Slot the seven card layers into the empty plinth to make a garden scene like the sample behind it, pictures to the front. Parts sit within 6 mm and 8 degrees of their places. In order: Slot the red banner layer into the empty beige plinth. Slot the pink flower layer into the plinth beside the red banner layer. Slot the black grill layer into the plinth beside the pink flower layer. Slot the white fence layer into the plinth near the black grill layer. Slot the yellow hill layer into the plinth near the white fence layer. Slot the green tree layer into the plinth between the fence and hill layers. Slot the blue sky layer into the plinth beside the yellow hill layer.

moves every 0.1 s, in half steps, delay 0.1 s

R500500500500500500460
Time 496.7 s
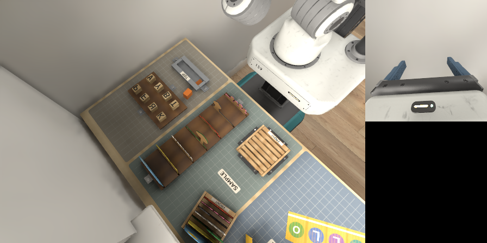C570 R497578386453507588589501547110e586514368

R503506490500500500460
R507514473498500498460
R509528449494498495460
R512538429492496495460
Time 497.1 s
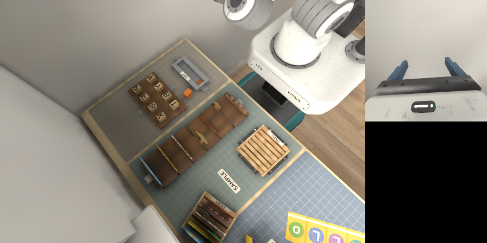C570 R498580383453508588588501547094e585514367

R517548415489494493460
R518554407487494491460
R518558403485494490460
R519562401483494488461
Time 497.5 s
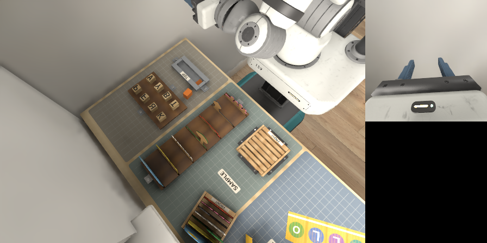C570 R501590366451517585587500550058e579515362

R519564401481492488500
R521564402479492486500
R521566402479492486500
R519566401479492486500
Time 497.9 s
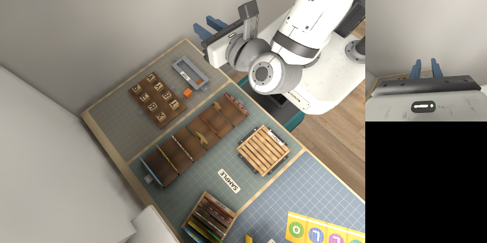C570 R505602346448532579584499555024e573516352

R518568403481492488500
R518570405481492488500
R518572405481492488500
R518574407481494488500
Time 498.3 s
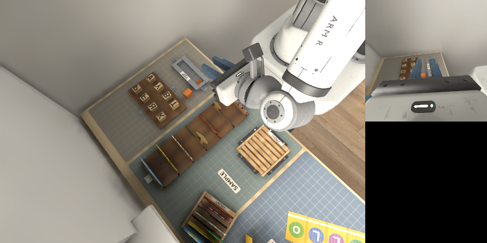C570 R509616327447546572580499560024e570520340

R517576411483494488500
R517578415485494490500
R516576423489494493500
R513572437
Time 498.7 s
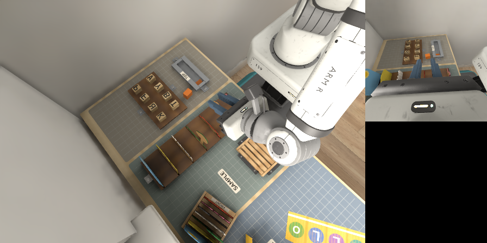C570 R512631309448557564578500563024e567525326

R509560455496498498500
R505544472
R503526486
hold
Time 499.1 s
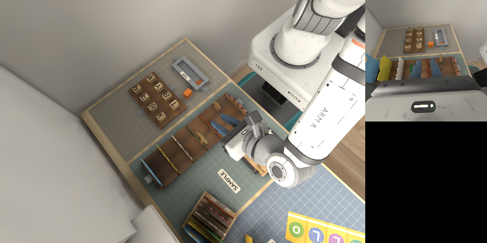C570 R514642300448559562577500564024e565532314

R500504498
hold
hold
R500502500
R502514500
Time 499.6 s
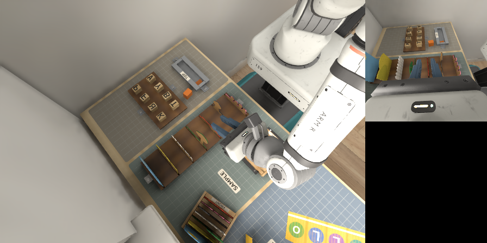C570 R514643300448559562577500564024e564534313

R504532498
R506552497
R506566497
R502568502
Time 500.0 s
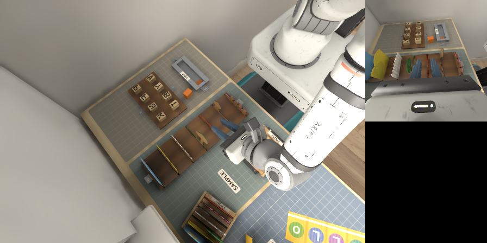C570 R515651299448559562577500564024e563537309

R495562508
R493546511
R493530511
R495516506
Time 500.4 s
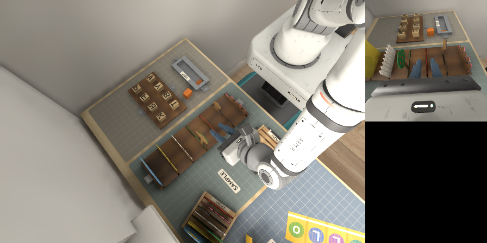C570 R514662300448559562577500564024e560544301

hold
R500502500
R500500502
hold
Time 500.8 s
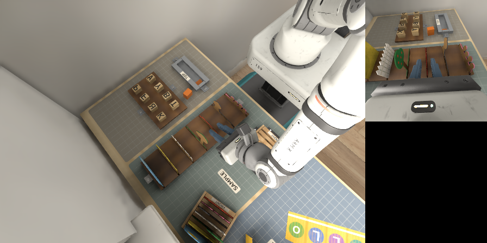C570 R514664301448559562577500564024e559545300

hold
hold
R491508511498502500500
R484518520496502500500
R479524526
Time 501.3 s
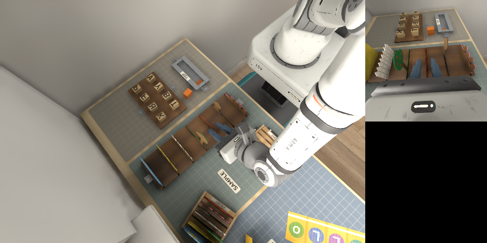C570 R513665302449559562577501563024e558546300

R482522522
R488514515
R493508509
hold
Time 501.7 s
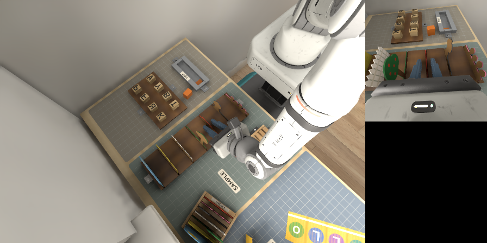C570 R509669306449560561577501563024e554547300

hold
hold
R500500500500500500476
hold
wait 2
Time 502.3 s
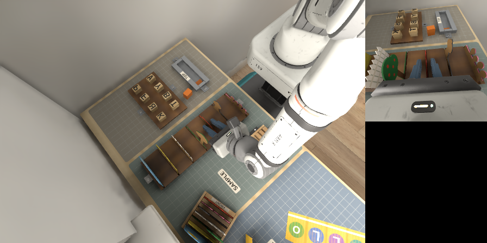C570 R509669306449560561577501563020e554548300

hold
hold
hold
hold
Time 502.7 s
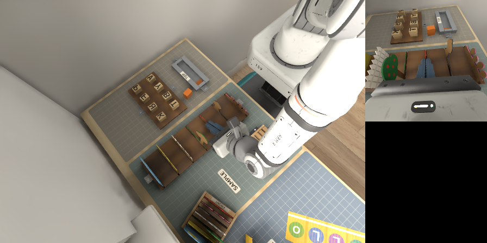C570 R509669307449560561577501563001e554548300

R500486500
R502474500
R512464497
R527462493
R554464484
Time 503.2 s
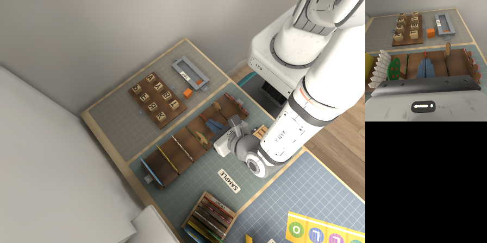C570 R510665307449560561577501563001e556545303

R577470478498500498500
R595478474
R603484473496500496500
R608488471496500496500
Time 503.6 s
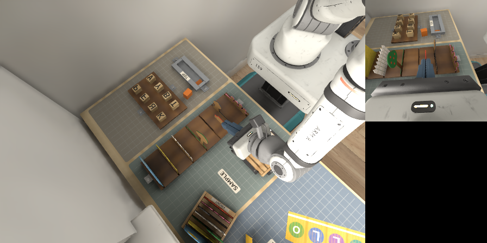C570 R524659302449561561577501564001e566539304

R608492471494500495500
R606496471
R602502471
R587508475498502498500
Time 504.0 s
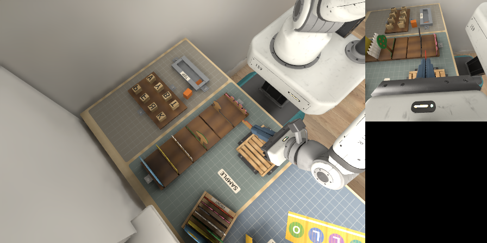C570 R545657297450564558577501564001e579537304

R566516481
R539522490
R519526496
R506520499
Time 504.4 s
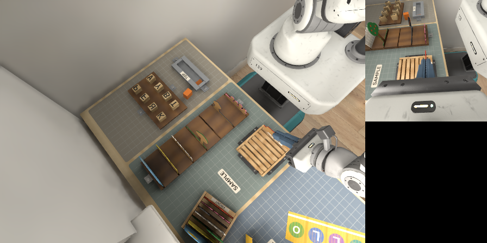C570 R560659293451565558577501564001e588540301

R500510500
hold
hold
R500500500
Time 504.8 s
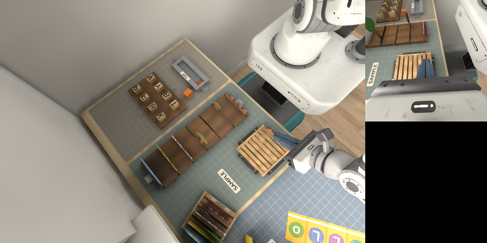C570 R560662293452565558577501563001e588541299

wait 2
R500512500
R502522500
R502526500500500498500
R500518500
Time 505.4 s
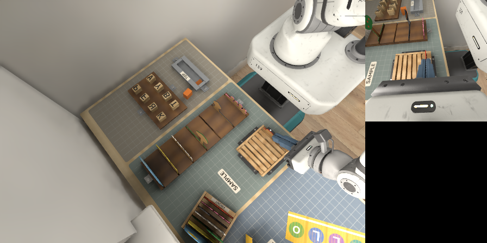C570 R560665293452565558577501563001e588543298

R498510504
R495506506502498502500
R498506504505498507500
R500508500511500509500
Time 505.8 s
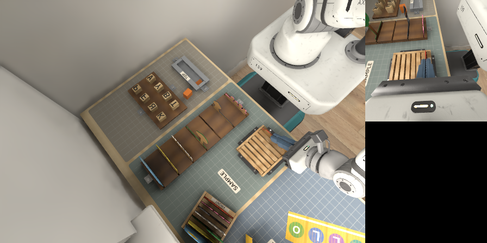C570 R560667293451565558577500564001e588545296

R502510498509500507500
R500508498506500505500
R500504498
hold
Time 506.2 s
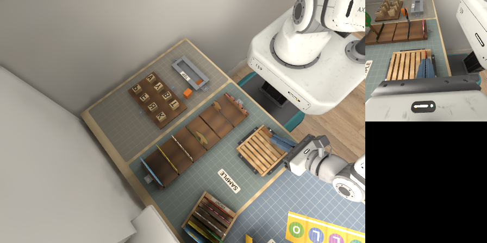C570 R560669293448559562577500564001e589549292

hold
hold
R500500500500500500523
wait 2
R500500500
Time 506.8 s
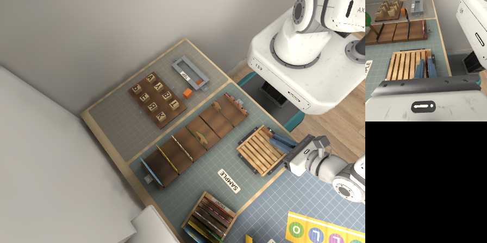C570 R560669293449559562577500564014e589549292

hold
hold
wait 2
R498480502
R493460507
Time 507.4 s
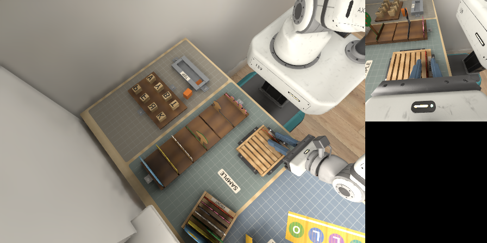C570 R560669293448559562577500564024e589549292

R477446528498500498500
R460446550
R442452568496500498500
R433464579494500497500
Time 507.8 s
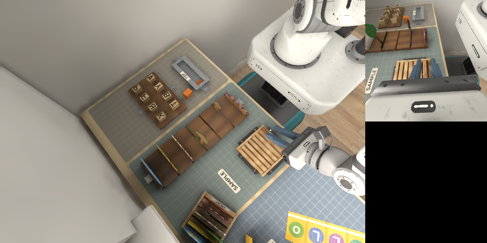C570 R556660298449560561577500564024e586541300

R433486579494500495500
R440506572
R456520552
R472522533
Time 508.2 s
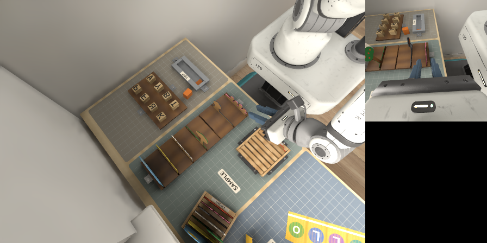C570 R543656313451564559577500564024e577533310

R486514517
hold
hold
R500502500
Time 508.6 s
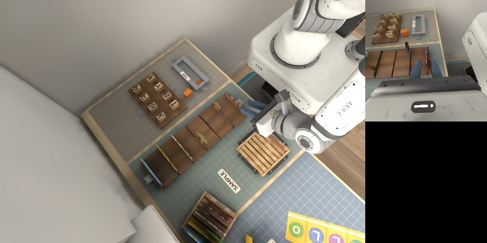C570 R539659318450563559577500564024e574534309

hold
hold
hold
R495510508498500500500
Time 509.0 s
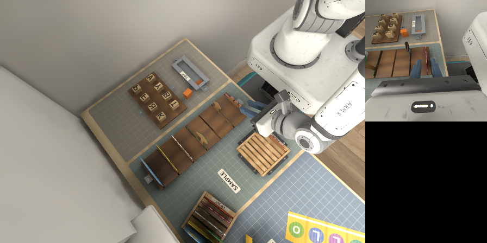C570 R539660318450563559577500564024e574534309

R488522517
R484526520
R484524518
R491516511
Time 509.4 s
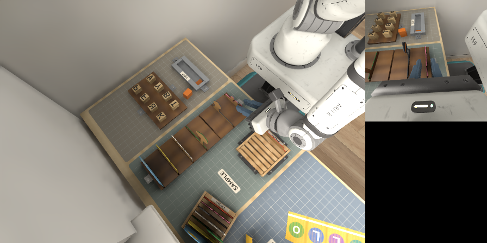C570 R537664320450564559577501564024e572536307

R495508508
R498502502
hold
hold
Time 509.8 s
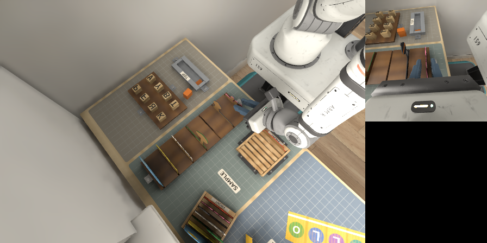C570 R536665322450564559577501564024e570538305

R500500500500500500476
hold
hold
hold
hold
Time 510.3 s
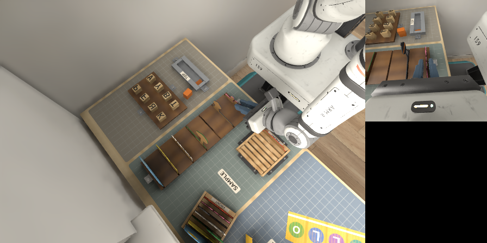C570 R535666322450564559577501564009e570538305

hold
hold
hold
R500486500
R502470498
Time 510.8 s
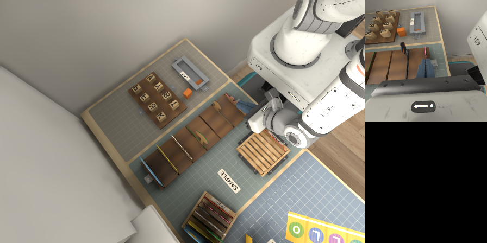C570 R536665322450564559577501564001e570538305

R507454491
R514446481
R529450457498500500500
R543462436496500498500
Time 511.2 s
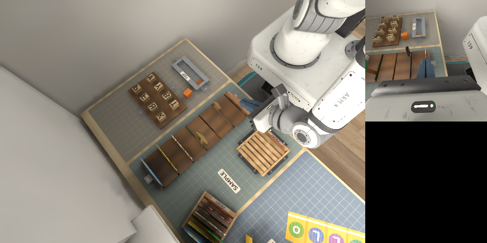C570 R538656319450564559577501564001e573532312

R557480418496500496500
R562494408496500496500
R564504404496500496500
R564512408496500496500
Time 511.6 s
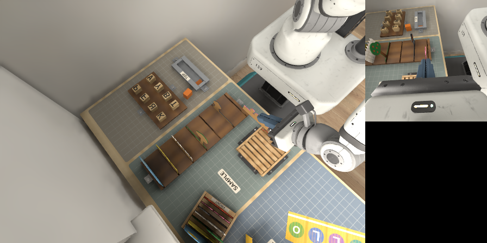C570 R549652303452567557577501564001e580531313

R555520421
R543526438498502498500
R524530462
R510530485
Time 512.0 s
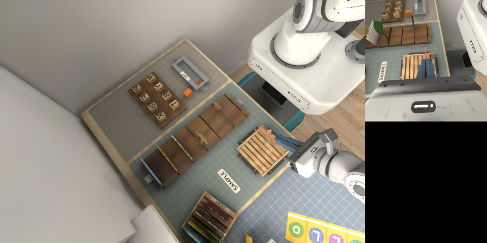C570 R559656288454568556577500564001e586537304

R502520498
R500510500
hold
hold
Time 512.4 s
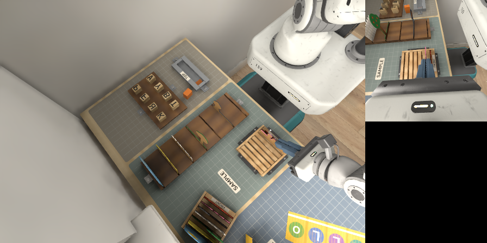C570 R560660287454569556577500564001e587540301

hold
R500504500
R500508500
R500512500
R500514500
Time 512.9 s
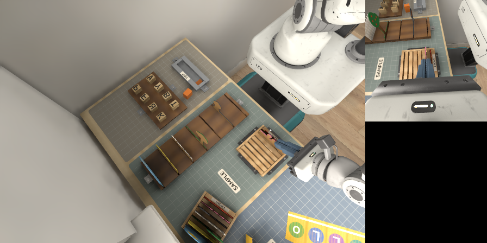C570 R560661287454569556577500564001e587541300

R498510504
R495506506502498502500
R498506504505498507500
R502510498509500509500
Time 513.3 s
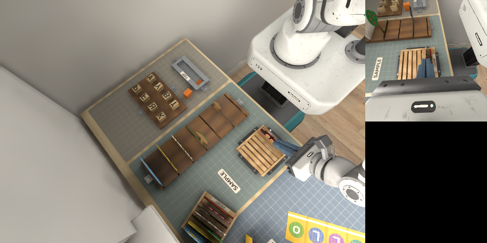C570 R560663287453568556577500564001e587542299

R502512496509500507500
R502508496506500505500
hold
R500502498
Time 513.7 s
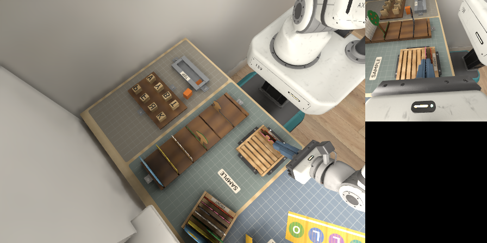C570 R560665287450563560577501564001e588546294

hold
hold
R500500500500500500500
R500500500500500500523
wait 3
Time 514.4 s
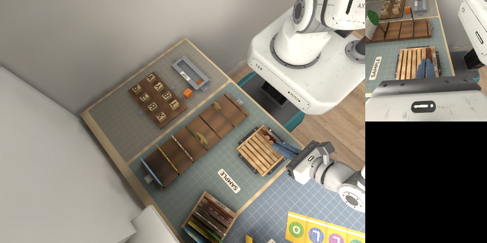C570 R560665287450563560577500564008e588547294

hold
hold
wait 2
R498480500
R496462504
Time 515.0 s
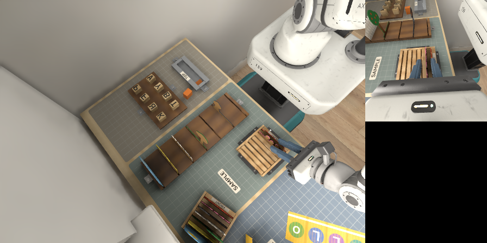C570 R560665287450563560577500564024e588547294

R483448512
R465446524
R442452538
R424464552
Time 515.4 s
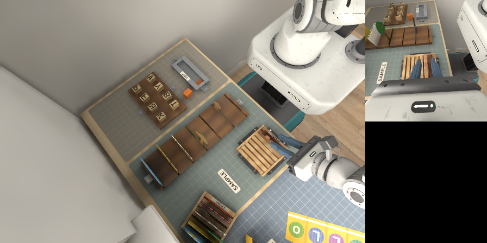C570 R557656289450563560577501564024e586540301

R415478559
R411488561
R411498563
R415508563
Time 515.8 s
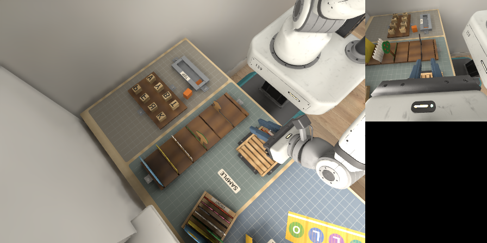C570 R540651300450563560577501564024e577534309

R425518560
R440524554
R458524540
R475520526
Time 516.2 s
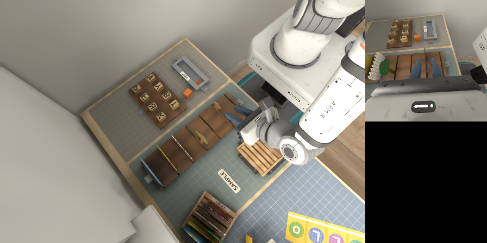C570 R525654312450563560577501564024e567533312

R489512511
hold
R500502502
hold
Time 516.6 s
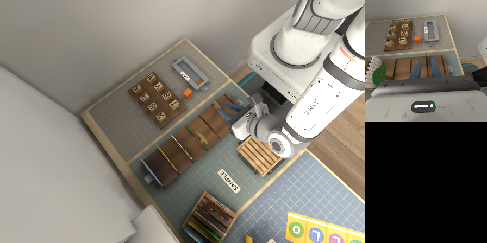C570 R522657315450562560577501564024e564534312

hold
hold
R491508509
R484518520502500502500
R479522524
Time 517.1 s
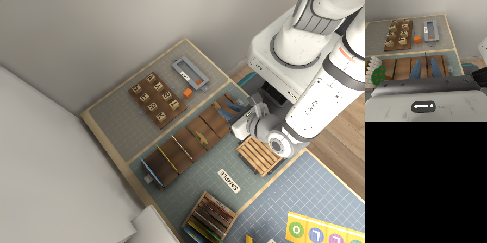C570 R521657316450562560577501564024e563535311

R482520520
R486512515
R493508509
hold
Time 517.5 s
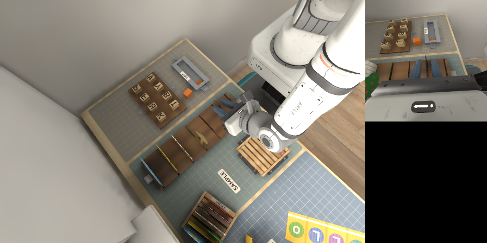C570 R517661320449561560577501564024e559537310

hold
hold
R500500500500500500476
hold
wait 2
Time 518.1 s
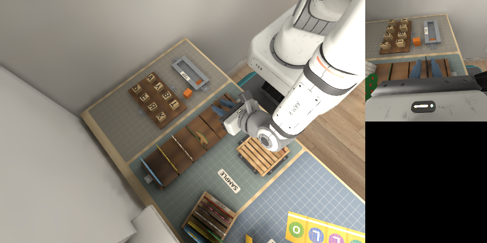C570 R517662321449561560577501564020e559537309

hold
hold
hold
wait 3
R500486500
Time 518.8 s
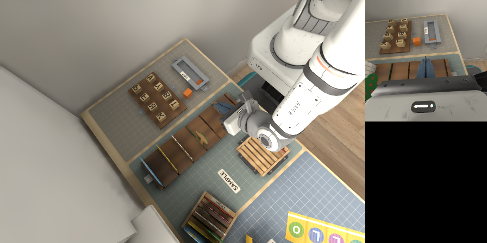C570 R517662321449561560577501564002e559537309

R502472498
R511462491
R522462480
R544466462498500498500
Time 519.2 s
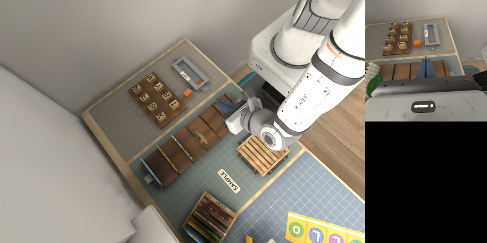C570 R519656320449561560577501564002e561534313

R564474444
R578482432496500496500
R584490426494500495500
R584496426494500495500
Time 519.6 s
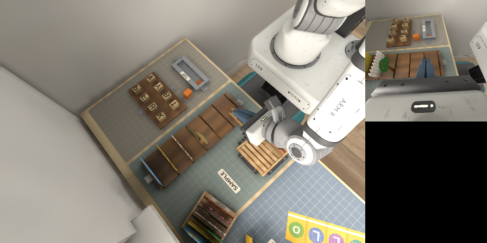C570 R532651308450564559577501564002e570532314

R584502428496502496500
R571510437
R553518453498500498500
R531526473
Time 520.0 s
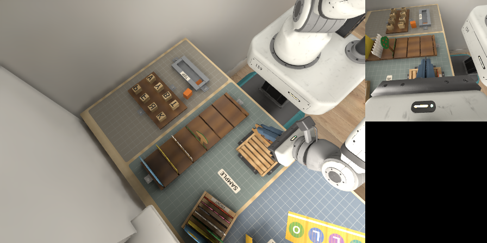C570 R547652295452566558577500564002e579534309

R515528488
R504520496
R500510500
hold
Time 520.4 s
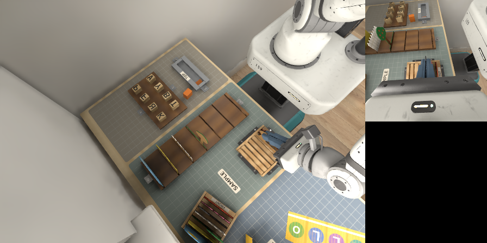C570 R550657292452567557577500564002e582537304

hold
hold
R498504502498502500500
R498510504496502500500
R498514504
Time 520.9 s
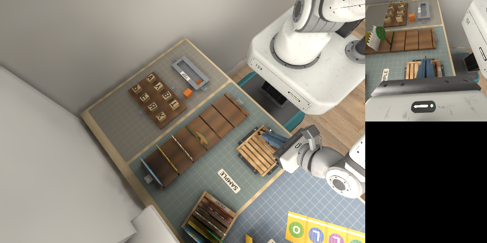C570 R550657292452567557577500564002e581537304

R500514502
R498512502
R496506504502500500500
R498504502506500505500
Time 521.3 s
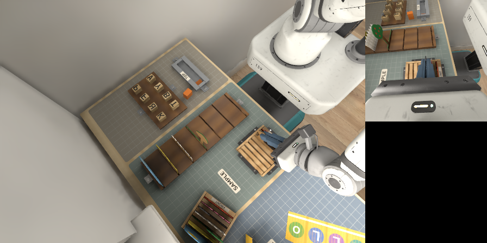C570 R550660293453568556577501563002e581538303

R502506496509500509500
R502508496509500509500
R502506496506500505500
R500502498
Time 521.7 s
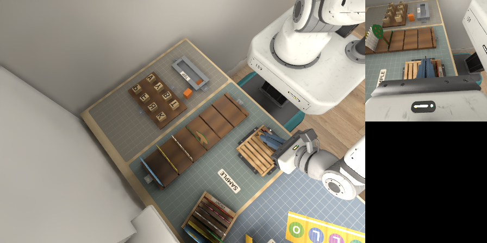C570 R550661293450563560577501563002e582542299

hold
hold
R500500500500500500523
hold
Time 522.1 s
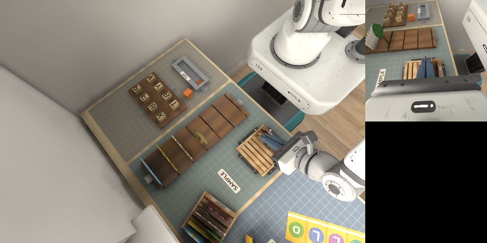C570 R550661292450562560577501564002e582542298

hold
hold
hold
hold
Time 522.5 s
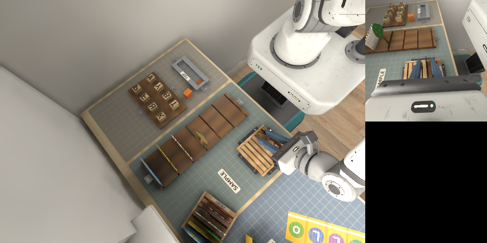C570 R550661292450562560577501564025e582542298

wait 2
R502482496
R505464490
R508446485
R504440482
R485444474
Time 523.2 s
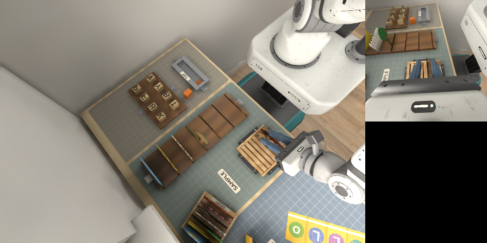C570 R551655291450562560577501564025e583539302

R459456466502500502500
R432470459
R415482453504500502500
R404494454
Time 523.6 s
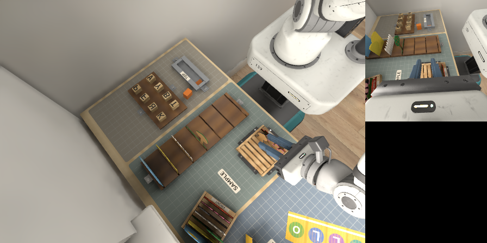C570 R544646284450562560577501563025e580537305

R400502453504500502500
R398508457504498504500
R397512463504498504500
R398518473
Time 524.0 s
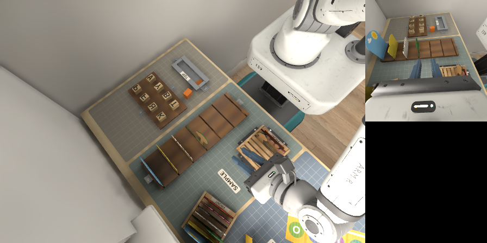C570 R524645275449559562578501563025e569543299

R401524483502498502500
R409532500502498502500
R422538516
R436542531
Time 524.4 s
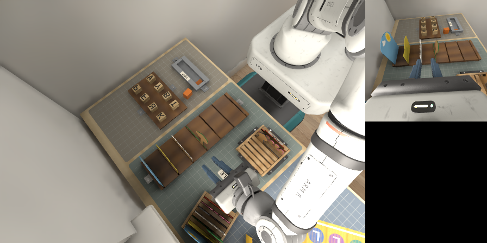C570 R505649272448557563577500564025e559551295

R450540539
R466534535
R479522526
R491512513500500500500
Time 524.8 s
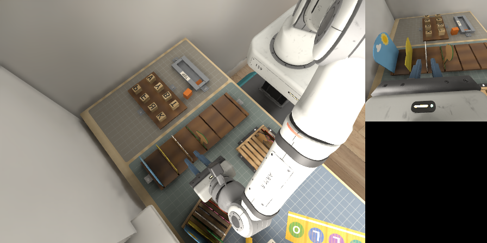C570 R494657278447557563577501564025e551554295

R495504506
R498502502
hold
hold
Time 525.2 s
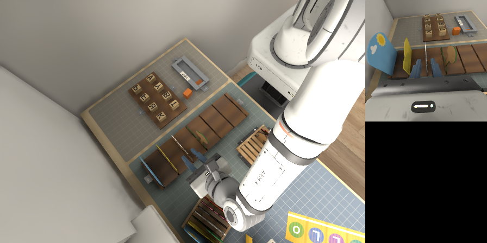C570 R492659280447557563577501564025e550555295

hold
R491508511
R484516522
R479520528
R482518522
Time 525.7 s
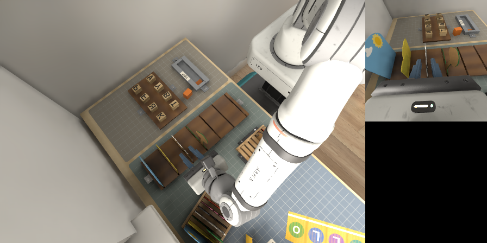C570 R490661283447557563577501564025e548555296

R486512515
R493506509
R498502504
R500500500
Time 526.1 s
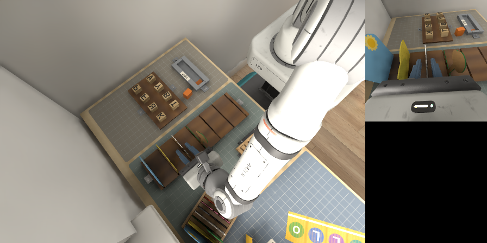C570 R487663286447557563577501564025e546556296

hold
R500500500500500502476
hold
hold
hold
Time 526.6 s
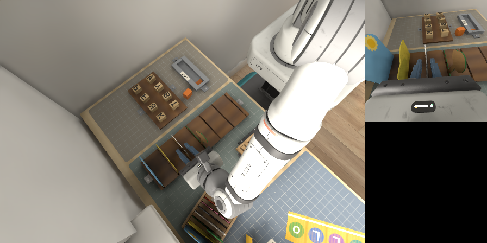C570 R487664286447557563577501564018e546556296

hold
hold
hold
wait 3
R500486500
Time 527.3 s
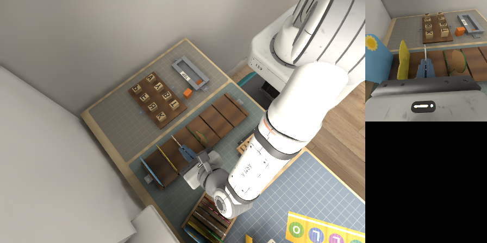C570 R487664286447556563577501564002e546556296

R500470500
R504444498500500500500
R511426495
R526414487
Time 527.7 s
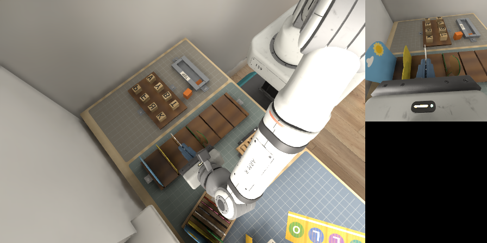C570 R488656286447557563577501564002e547553298

R543416478
R561424470500500498500
R576434462498500498500
R591448459
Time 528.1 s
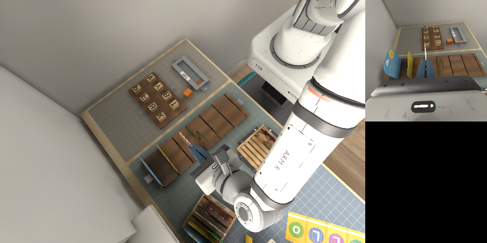C570 R497640281447557563577501564002e555544304

R599460462496502498500
R605474473496502496500
R608486487496500496500
R610502506496500496500
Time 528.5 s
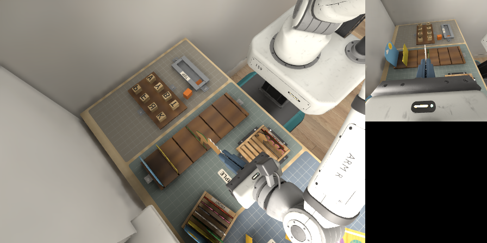C570 R518633274448560561577501564002e566538305

R609514520496502496500
R603528531496502496500
R597542536
R583556535498500498500
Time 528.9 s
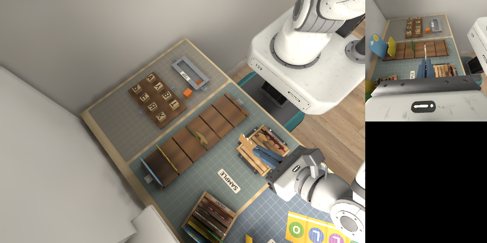C570 R539636278450562560577501564002e577535307

R565568529
R544576521
R527578511
R513564505
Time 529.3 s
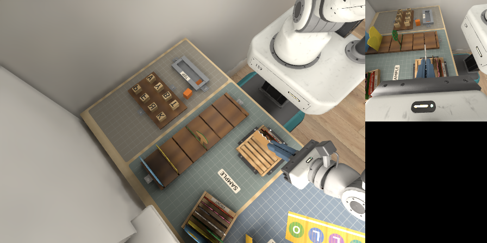C570 R551650283450563559577501564002e583538303

R506544503
R502522500
hold
R500502500
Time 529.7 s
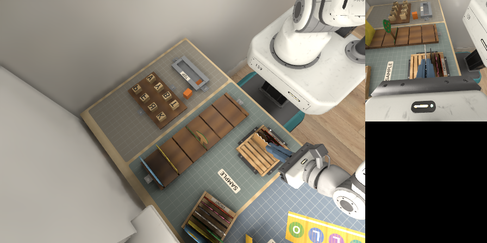C570 R552658284450563559577500564002e583543297

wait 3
R498504500
R498510500
R500516500
R500514500500500502500
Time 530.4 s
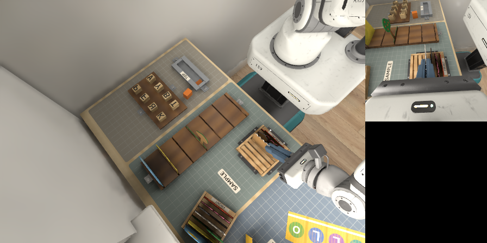C570 R552660284450563559577500564002e583544297

R498510504
R495506506
R498508502506500505500
R502510498511500509500
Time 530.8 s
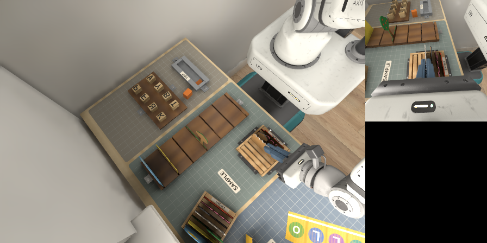C570 R552662284450563559577501564002e583545295

R502512496
R500508498506500505500
R500504500
hold
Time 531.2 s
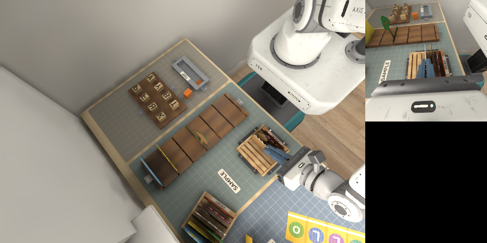C570 R552664284448558563577501564002e584549291

hold
hold
R500498500500500500522
hold
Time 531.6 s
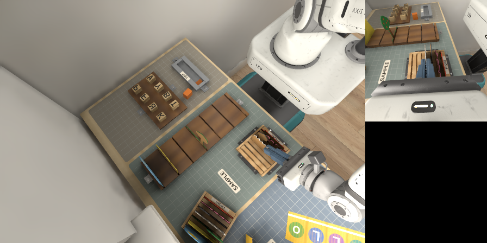C570 R552664283447557563577501564002e585550291

hold
hold
hold
hold
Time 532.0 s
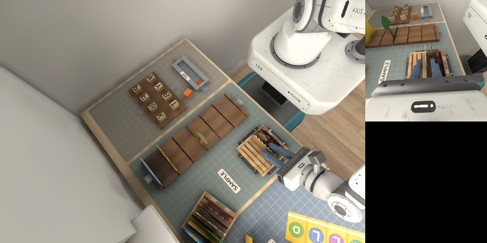C570 R552664283447557563577501564024e584550291

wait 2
R500480500
R500456500
R500430500
R496418498
R479426494
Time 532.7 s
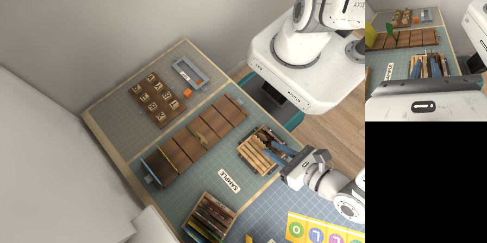C570 R552656283447557563577501564024e585545296

R457442489
R427462484
R404474478
R388486476
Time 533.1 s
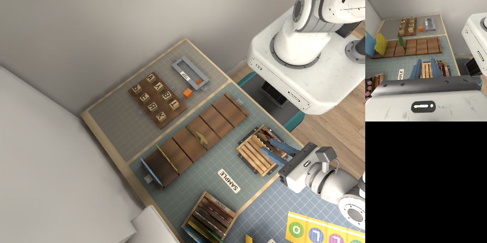C570 R544644282447557563577501564024e580539302

R382494475502500500500
R382500475502498502500
R382506473502498502500
R382510475
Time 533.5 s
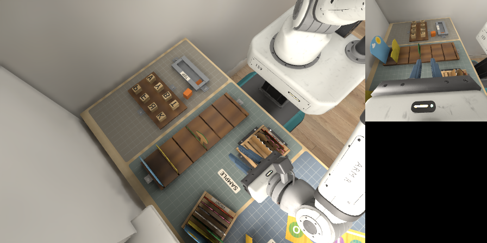C570 R521642277448556564577500563024e569542301

R382516477
R382522479502498500500
R385526482
R399534489
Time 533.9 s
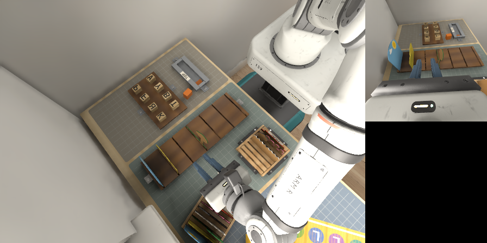C570 R498644272447555564577500563024e556550297

R416540499
R445540506
R471534507
R489522505
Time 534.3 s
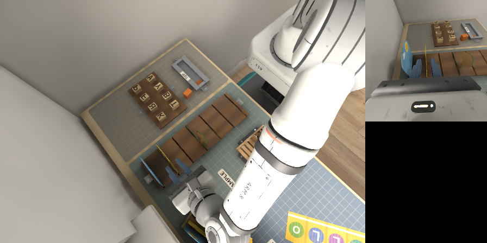C570 R480651272447555565577500564024e546559295

R498510504
hold
hold
R500500500
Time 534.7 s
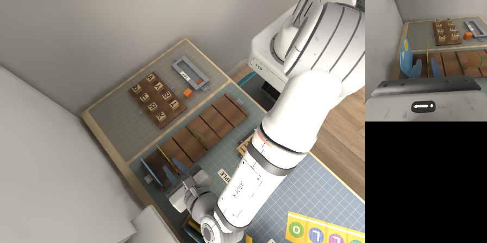C570 R479654273446555564577500564024e544560294

hold
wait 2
R493508509498500502500
R484516520
R479522526
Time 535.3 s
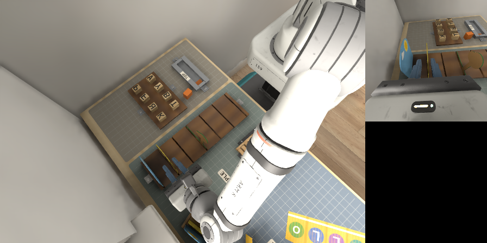C570 R478655273446555564577501564024e544560294

R481520524
R488512515
R495504510
hold
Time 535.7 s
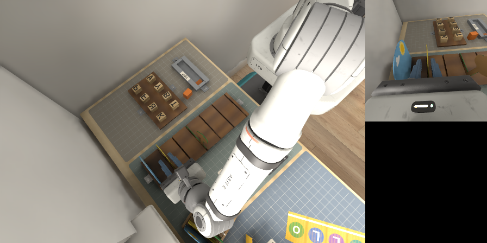C570 R475658277446555564577501564024e541561295

hold
R498500500
R500500500500500500476
R500500500
hold
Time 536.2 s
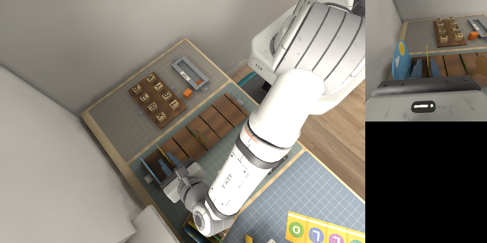C570 R475659278446555564577501564017e541561295

hold
hold
hold
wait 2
R500486500
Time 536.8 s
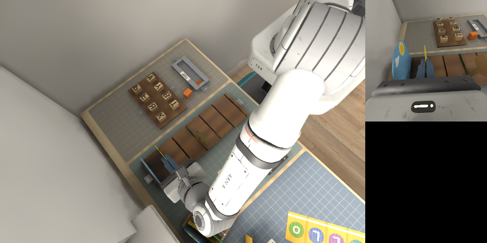C570 R475659278446555564577501564002e541561295

R502470498
R517458496
R535460490
R567468479
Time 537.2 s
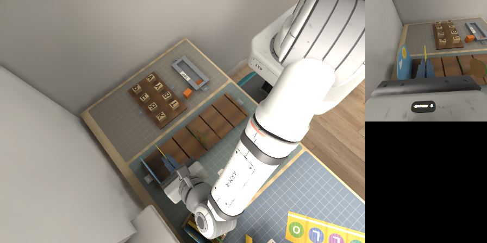C570 R477653277446555564577501564002e543558297

R592478472
R610486469498500498500
R618492472496502496500
R621494483494502495500
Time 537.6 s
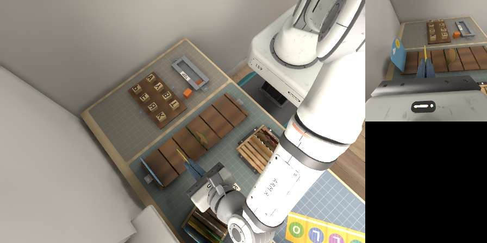C570 R495649272446556563577501564002e552553296

R621494495494502495500
R620494511494500495500
R618496523494500495500
R617498535496502496500
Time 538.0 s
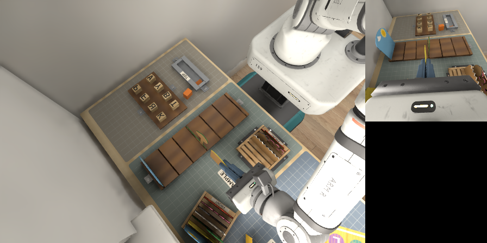C570 R519648271448560561577502564002e565547296

R612500540
R596508538
R575518532
R544526519
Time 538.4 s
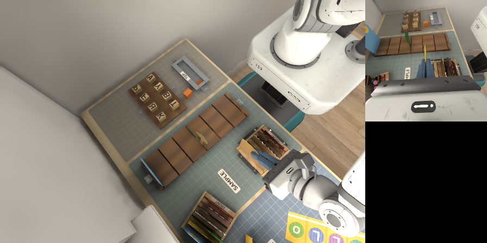C570 R540649279449561560577501564002e577541300

R521530508
R506522503
hold
R500502502
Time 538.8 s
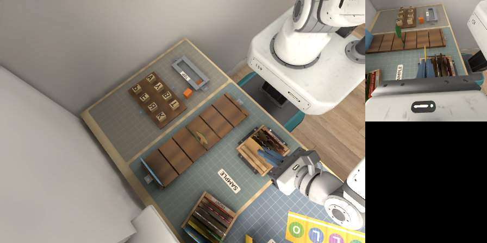C570 R545654280450562561577501564002e580543298

R500502500
hold
hold
hold
R500504500
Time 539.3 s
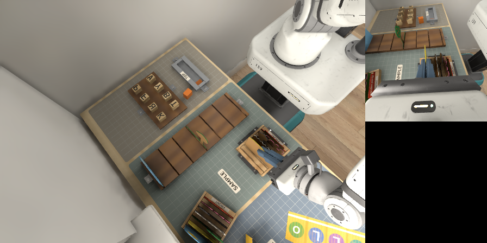C570 R545654280450562561577501563002e579543298

R500510498498498498500
R500516498
R500516500
R498510504
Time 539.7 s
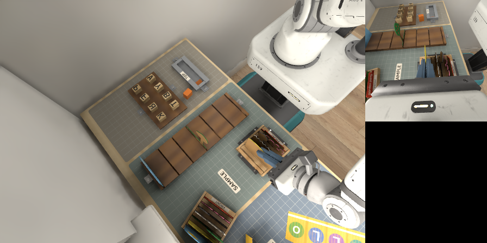C570 R545656280450563560577501564002e579544297

R496506504502500502500
R498506502505500507500
R502508496509500509500
R505510494509500507500
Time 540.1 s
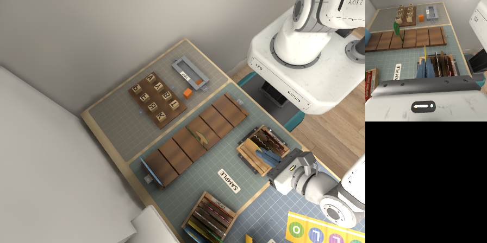C570 R544658280448560561577501564002e579545295

R503508494506500505500
hold
hold
R500500500
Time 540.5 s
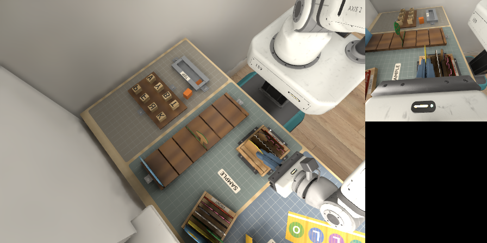C570 R545659280447556564577501564002e580549292

hold
hold
R500500500500500500523
hold
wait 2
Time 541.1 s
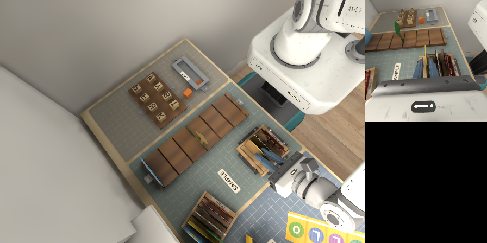C570 R545659280447556564577501564019e580549292

hold
hold
hold
hold
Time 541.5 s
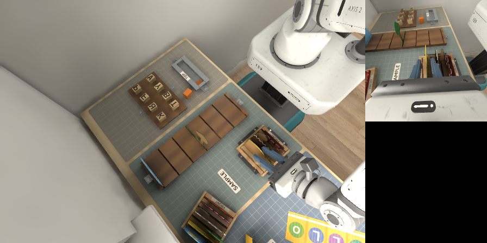C570 R545659280447556564577501564025e580549292

hold
hold
R505482494
R509462489
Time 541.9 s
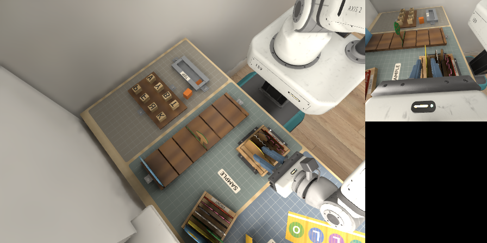C570 R545659280447556564577501564025e580549292

R514440485
R512432483
R499440486
R481454494
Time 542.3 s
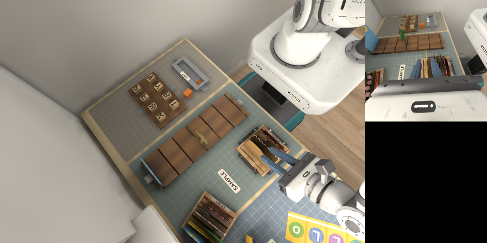C570 R547647277447556563577501564025e582544297

R449470503500500500500
R423480508498500500500
R402492514498500498500
R393498519498500498500
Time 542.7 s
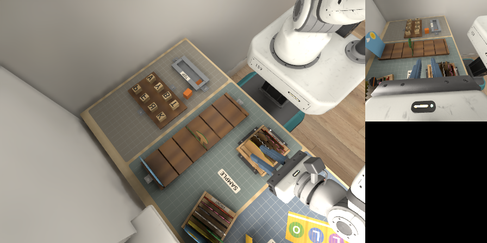C570 R536642277447557563577501564025e578540301

R391506525
R394512529498500500500
R406520534
R424526536
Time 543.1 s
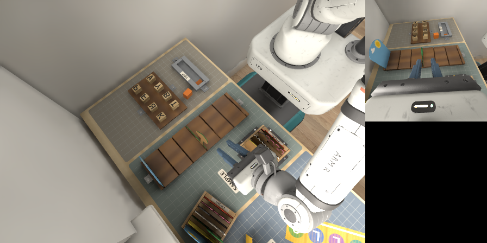C570 R515643282448558563577501563025e566540303

R450526533
R471520523
R487510513
hold
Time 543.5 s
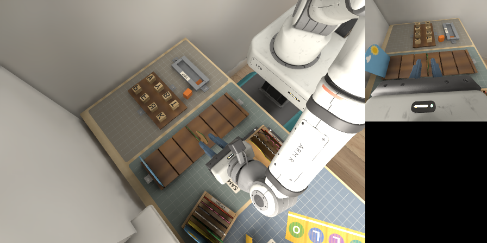C570 R505648288448558563577501563025e559542304

R500502502
hold
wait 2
R493508509498498500500
R486518519
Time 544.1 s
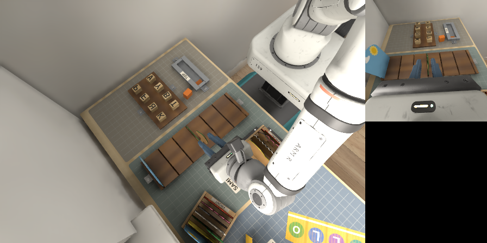C570 R505648288448558563577501564025e558542304

R481524524
R484522520500500498500
R490514515
R495506508
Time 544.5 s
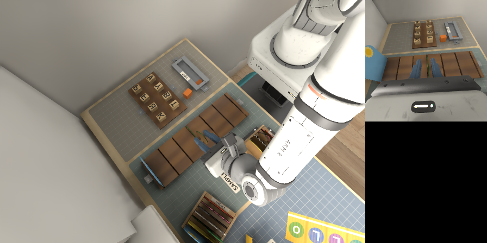C570 R502652292447558562577501564025e556543304

hold
R500500500
R500500502500500500476
hold
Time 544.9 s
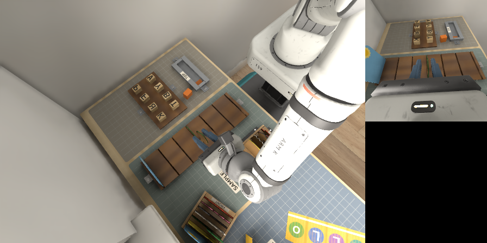C570 R501653293448559562577501564025e555543304

hold
hold
hold
hold
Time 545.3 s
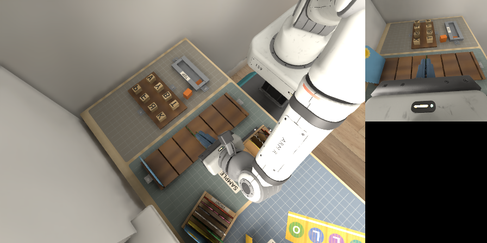C570 R501653293448559562577501564002e555543304

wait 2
R500486500
R502472500
R512452503
R525438507
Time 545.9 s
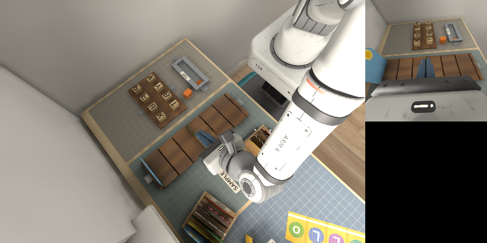C570 R501650294448559562577501564002e556542306

R547426513
R564420519
R576422520498500500500
R580426519496502498500
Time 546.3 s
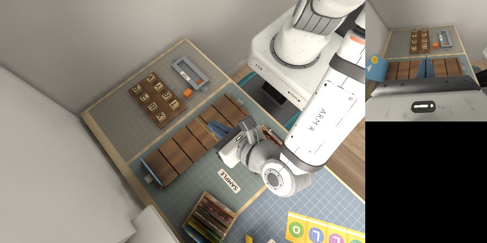C570 R511635296447559561576501565002e564532315

R585432511
R589438497498502496500
R589452475496500496500
R585468459496500496500
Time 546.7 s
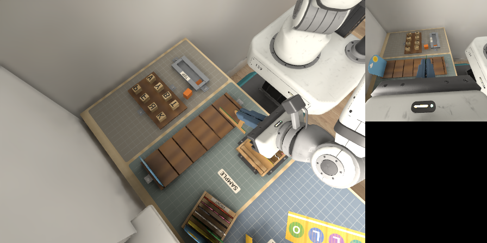C570 R529622298449561560577501564002e574524327

R578488444496502496500
R571506435496502496500
R559530440
R547552451498500498500
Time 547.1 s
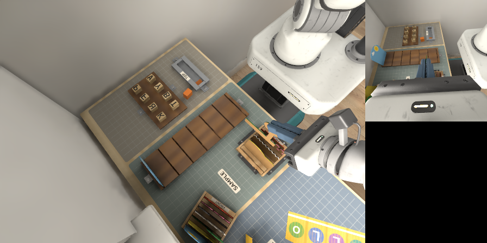C570 R544620287451564558577501564002e580524325

R532576467
R518592480498500498500
R507594493
R502584496
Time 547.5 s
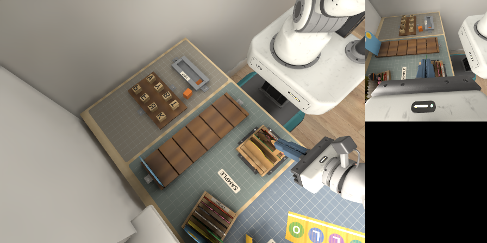C570 R550636280451565558577500564002e583531312

R500562500
R500542500
R500522500
R500510500
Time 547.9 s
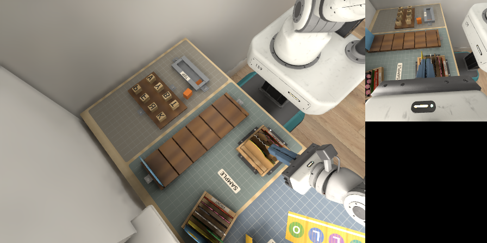C570 R550647280451565558577500564002e582537304

hold
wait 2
R502504500
R502508500500500502500
R502512500
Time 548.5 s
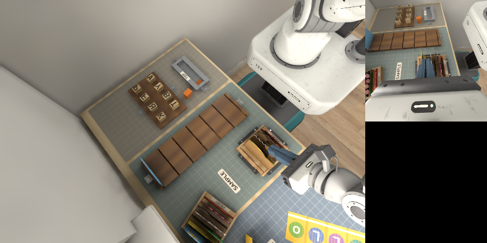C570 R550648280451566558577501564002e582538303

R500512500
R498510502
R496506504
R500508500506500505500
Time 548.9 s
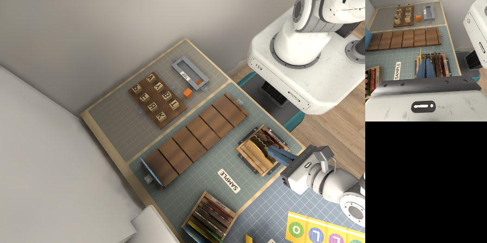C570 R550651280451565558577501564002e582539302

R505510494509500509500
R507512491509500509500
R505508494506500505500
R502504498
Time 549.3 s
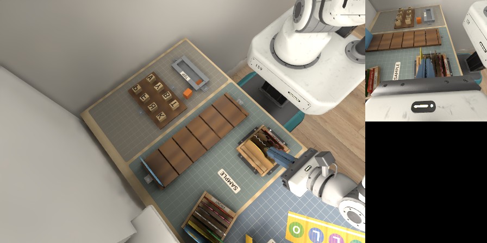C570 R551652279449560561577501564002e583543298

hold
hold
hold
R500500500500500500522
hold
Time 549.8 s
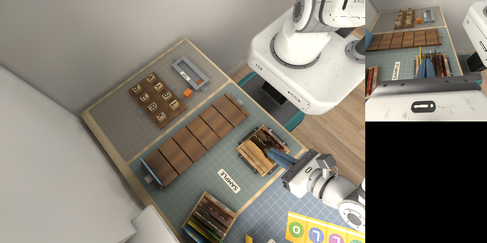C570 R551653279448559562577501564002e584544297

hold
hold
hold
hold
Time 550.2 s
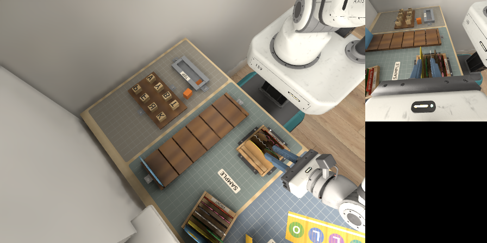C570 R551653279448559562577501564024e584544297

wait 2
R500478500
R498454500
R498426500
R496416500
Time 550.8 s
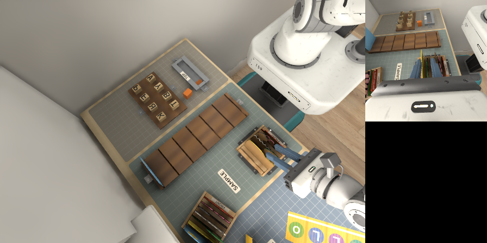C570 R551647279448559562577501564024e584541299

R480418496
R457430491500500500500
R425448486498500498500
R401462481
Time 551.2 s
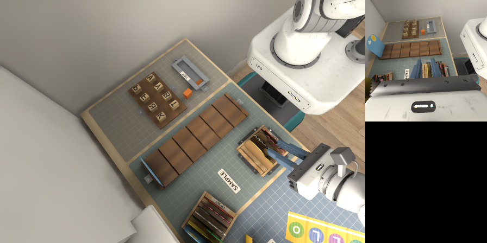C570 R545632278448560561577501564024e582534308

R387478480496500498500
R384490478496500498500
R382498477494500497500
R380504477494500495500
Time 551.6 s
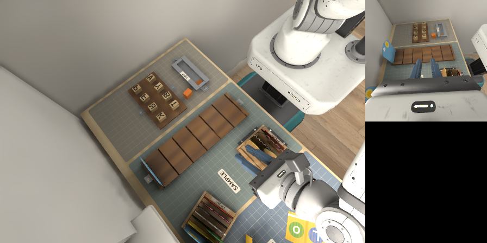C570 R523627274450562560577501563024e572534309

R382512477494498495500
R382518475494498497500
R384524476496498498500
R384530478496500498500
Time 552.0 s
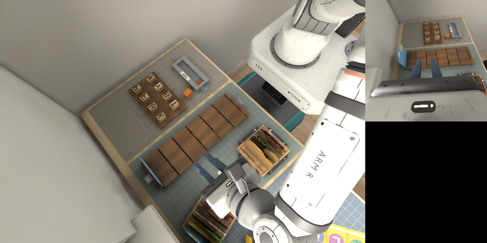C570 R499629269452566558577501563024e560539306

R384536480
R387538482498498500500
R397538489
R410538496
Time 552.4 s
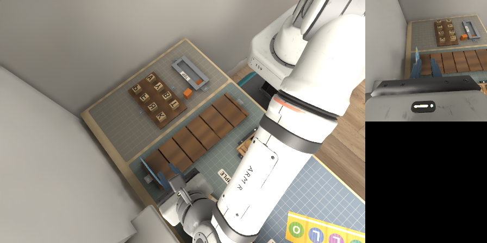C570 R476636266453567557577501563024e547550301

R437534505
R463528510
R485516508
R496508504
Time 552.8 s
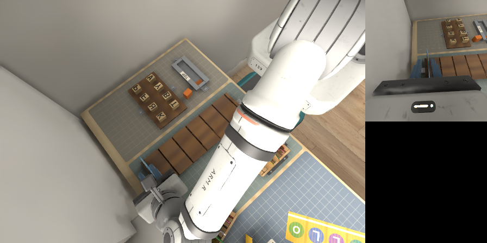C570 R464642267452567557577501564024e539558299

R500502500
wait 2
R500500500
R500502502
R493510511
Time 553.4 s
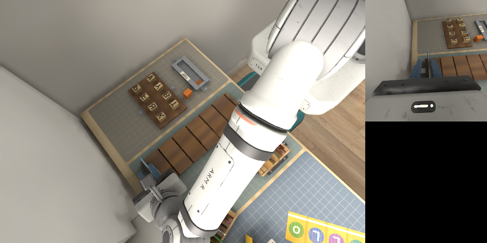C570 R464642267452567557577501564024e539558299

R486518521
R481522524
R482520522
R488514515
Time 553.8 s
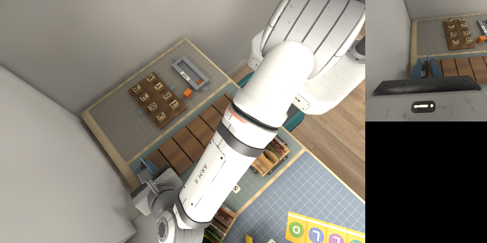C570 R461646271452567557577501564024e537558300

R495508508
hold
R500500502
R500500502500500500476
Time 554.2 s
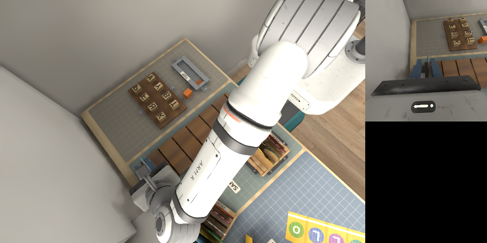C570 R460647272452567557577501564024e536559301

hold
hold
hold
hold
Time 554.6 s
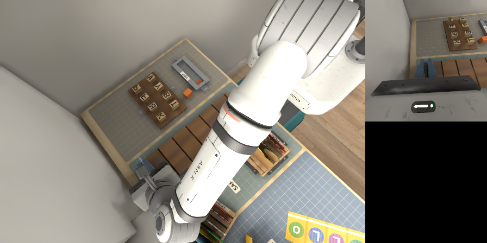C570 R460647272452567557577501564004e536559301

hold
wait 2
R500486500
R502472500
R512456501
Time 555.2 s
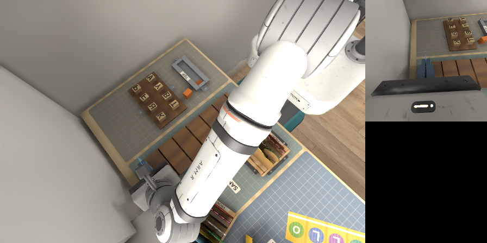C570 R460647272452567557577501564001e536559301

R528452503
R557456508
R583464513
R603474515498502498500
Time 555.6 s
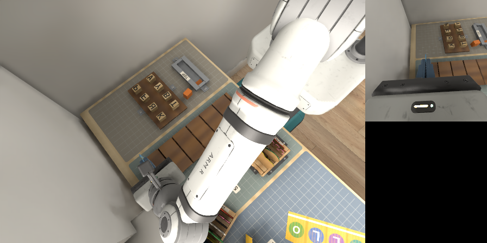C570 R466638273452567557577501564001e540552304

R611484514496502498500
R613494514496500496500
R615498514496500496500
R615502514494502495500
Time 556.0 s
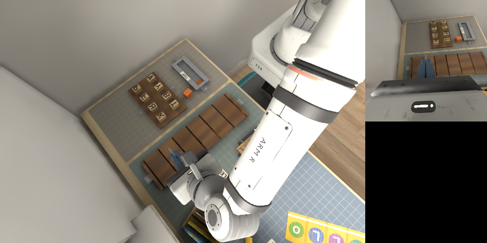C570 R487635276453569555577502564001e552541308

R615504514494502495500
R615506516496500496500
R615508516496500496500
R615510514
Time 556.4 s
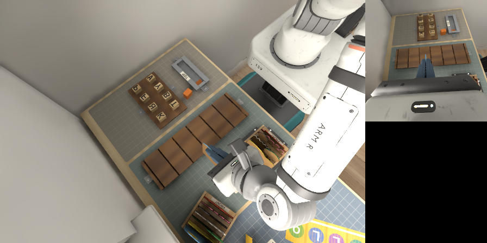C570 R510636279454572553577502564001e563534312

R611514514
R595518512
R575522510
R548526505
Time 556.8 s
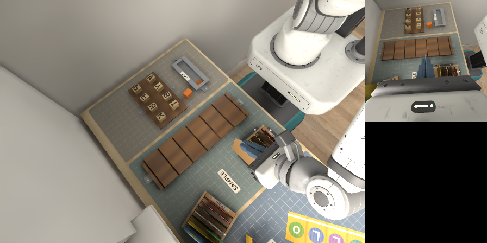C570 R532638281455573552577502564001e573531314

R524528503
R506520501
R500510500
hold
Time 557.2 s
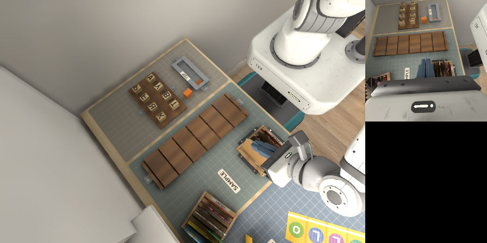C570 R538643282456573552577501564001e576532312

hold
hold
R500504500
R500508498
R498512498500500498500
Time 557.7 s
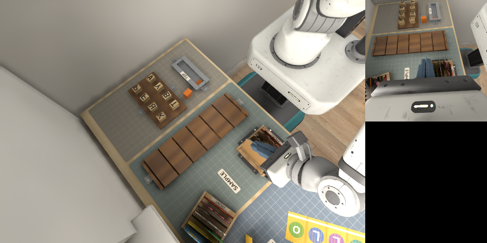C570 R538644282456573552577501564001e575532312

R498512500
R498510504
R498506504502500502500
R500504498505500507500
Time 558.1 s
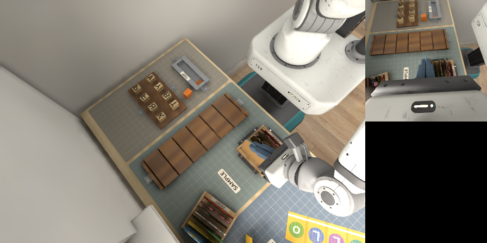C570 R538646282456573552577500564001e575533310

R507504493509500509500
R507506491509500507500
R505508492506500505500
hold
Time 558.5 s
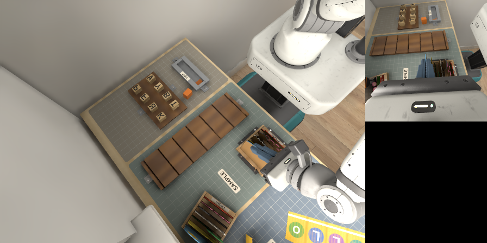C570 R539647281453568556577500564001e576536306

hold
hold
R500500500500500500523
hold
hold
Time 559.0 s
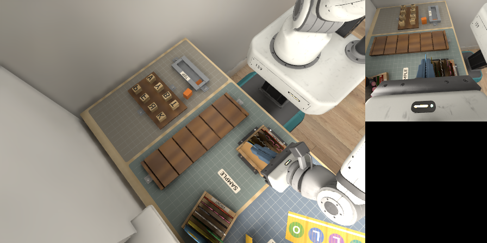C570 R539648281453568557577500564001e576537305

hold
hold
hold
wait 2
R505484494
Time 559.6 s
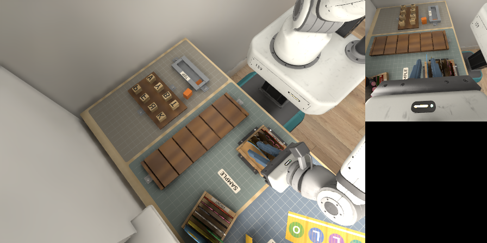C570 R539648281453568557577501564024e576537305

R507466491500500500540
R512444485498500500540
R514430483498500500540
R514414483500500500540
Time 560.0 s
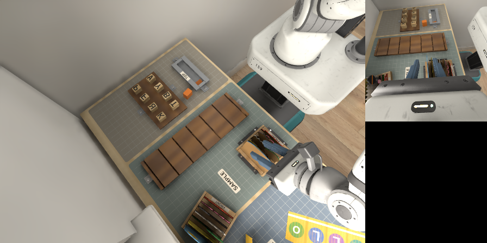C570 R540640279453568556577501564040e577535308

R512408485502500500540
R507414489500500500540
R505428494500500500540
R502448498500500500538
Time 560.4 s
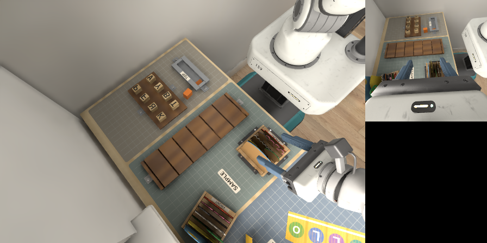C570 R543623276453568556577501564076e579529316

R500464500
hold
R500494500
R500500500
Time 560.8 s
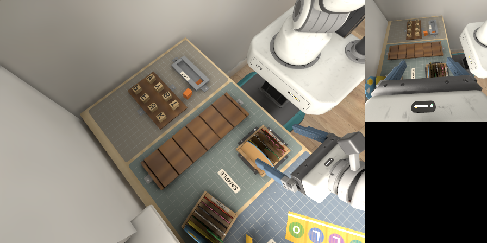C570 R543617276453568556577501564110e580527320

hold
hold
hold
hold
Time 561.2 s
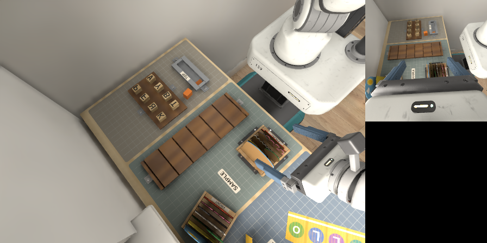C570 R543617276453568556577501564110e580527320

hold
hold
hold
hold
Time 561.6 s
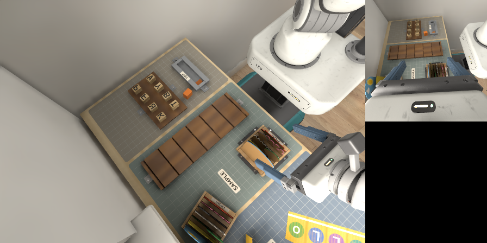C570 R543617276453568556577501564110e580527320

done
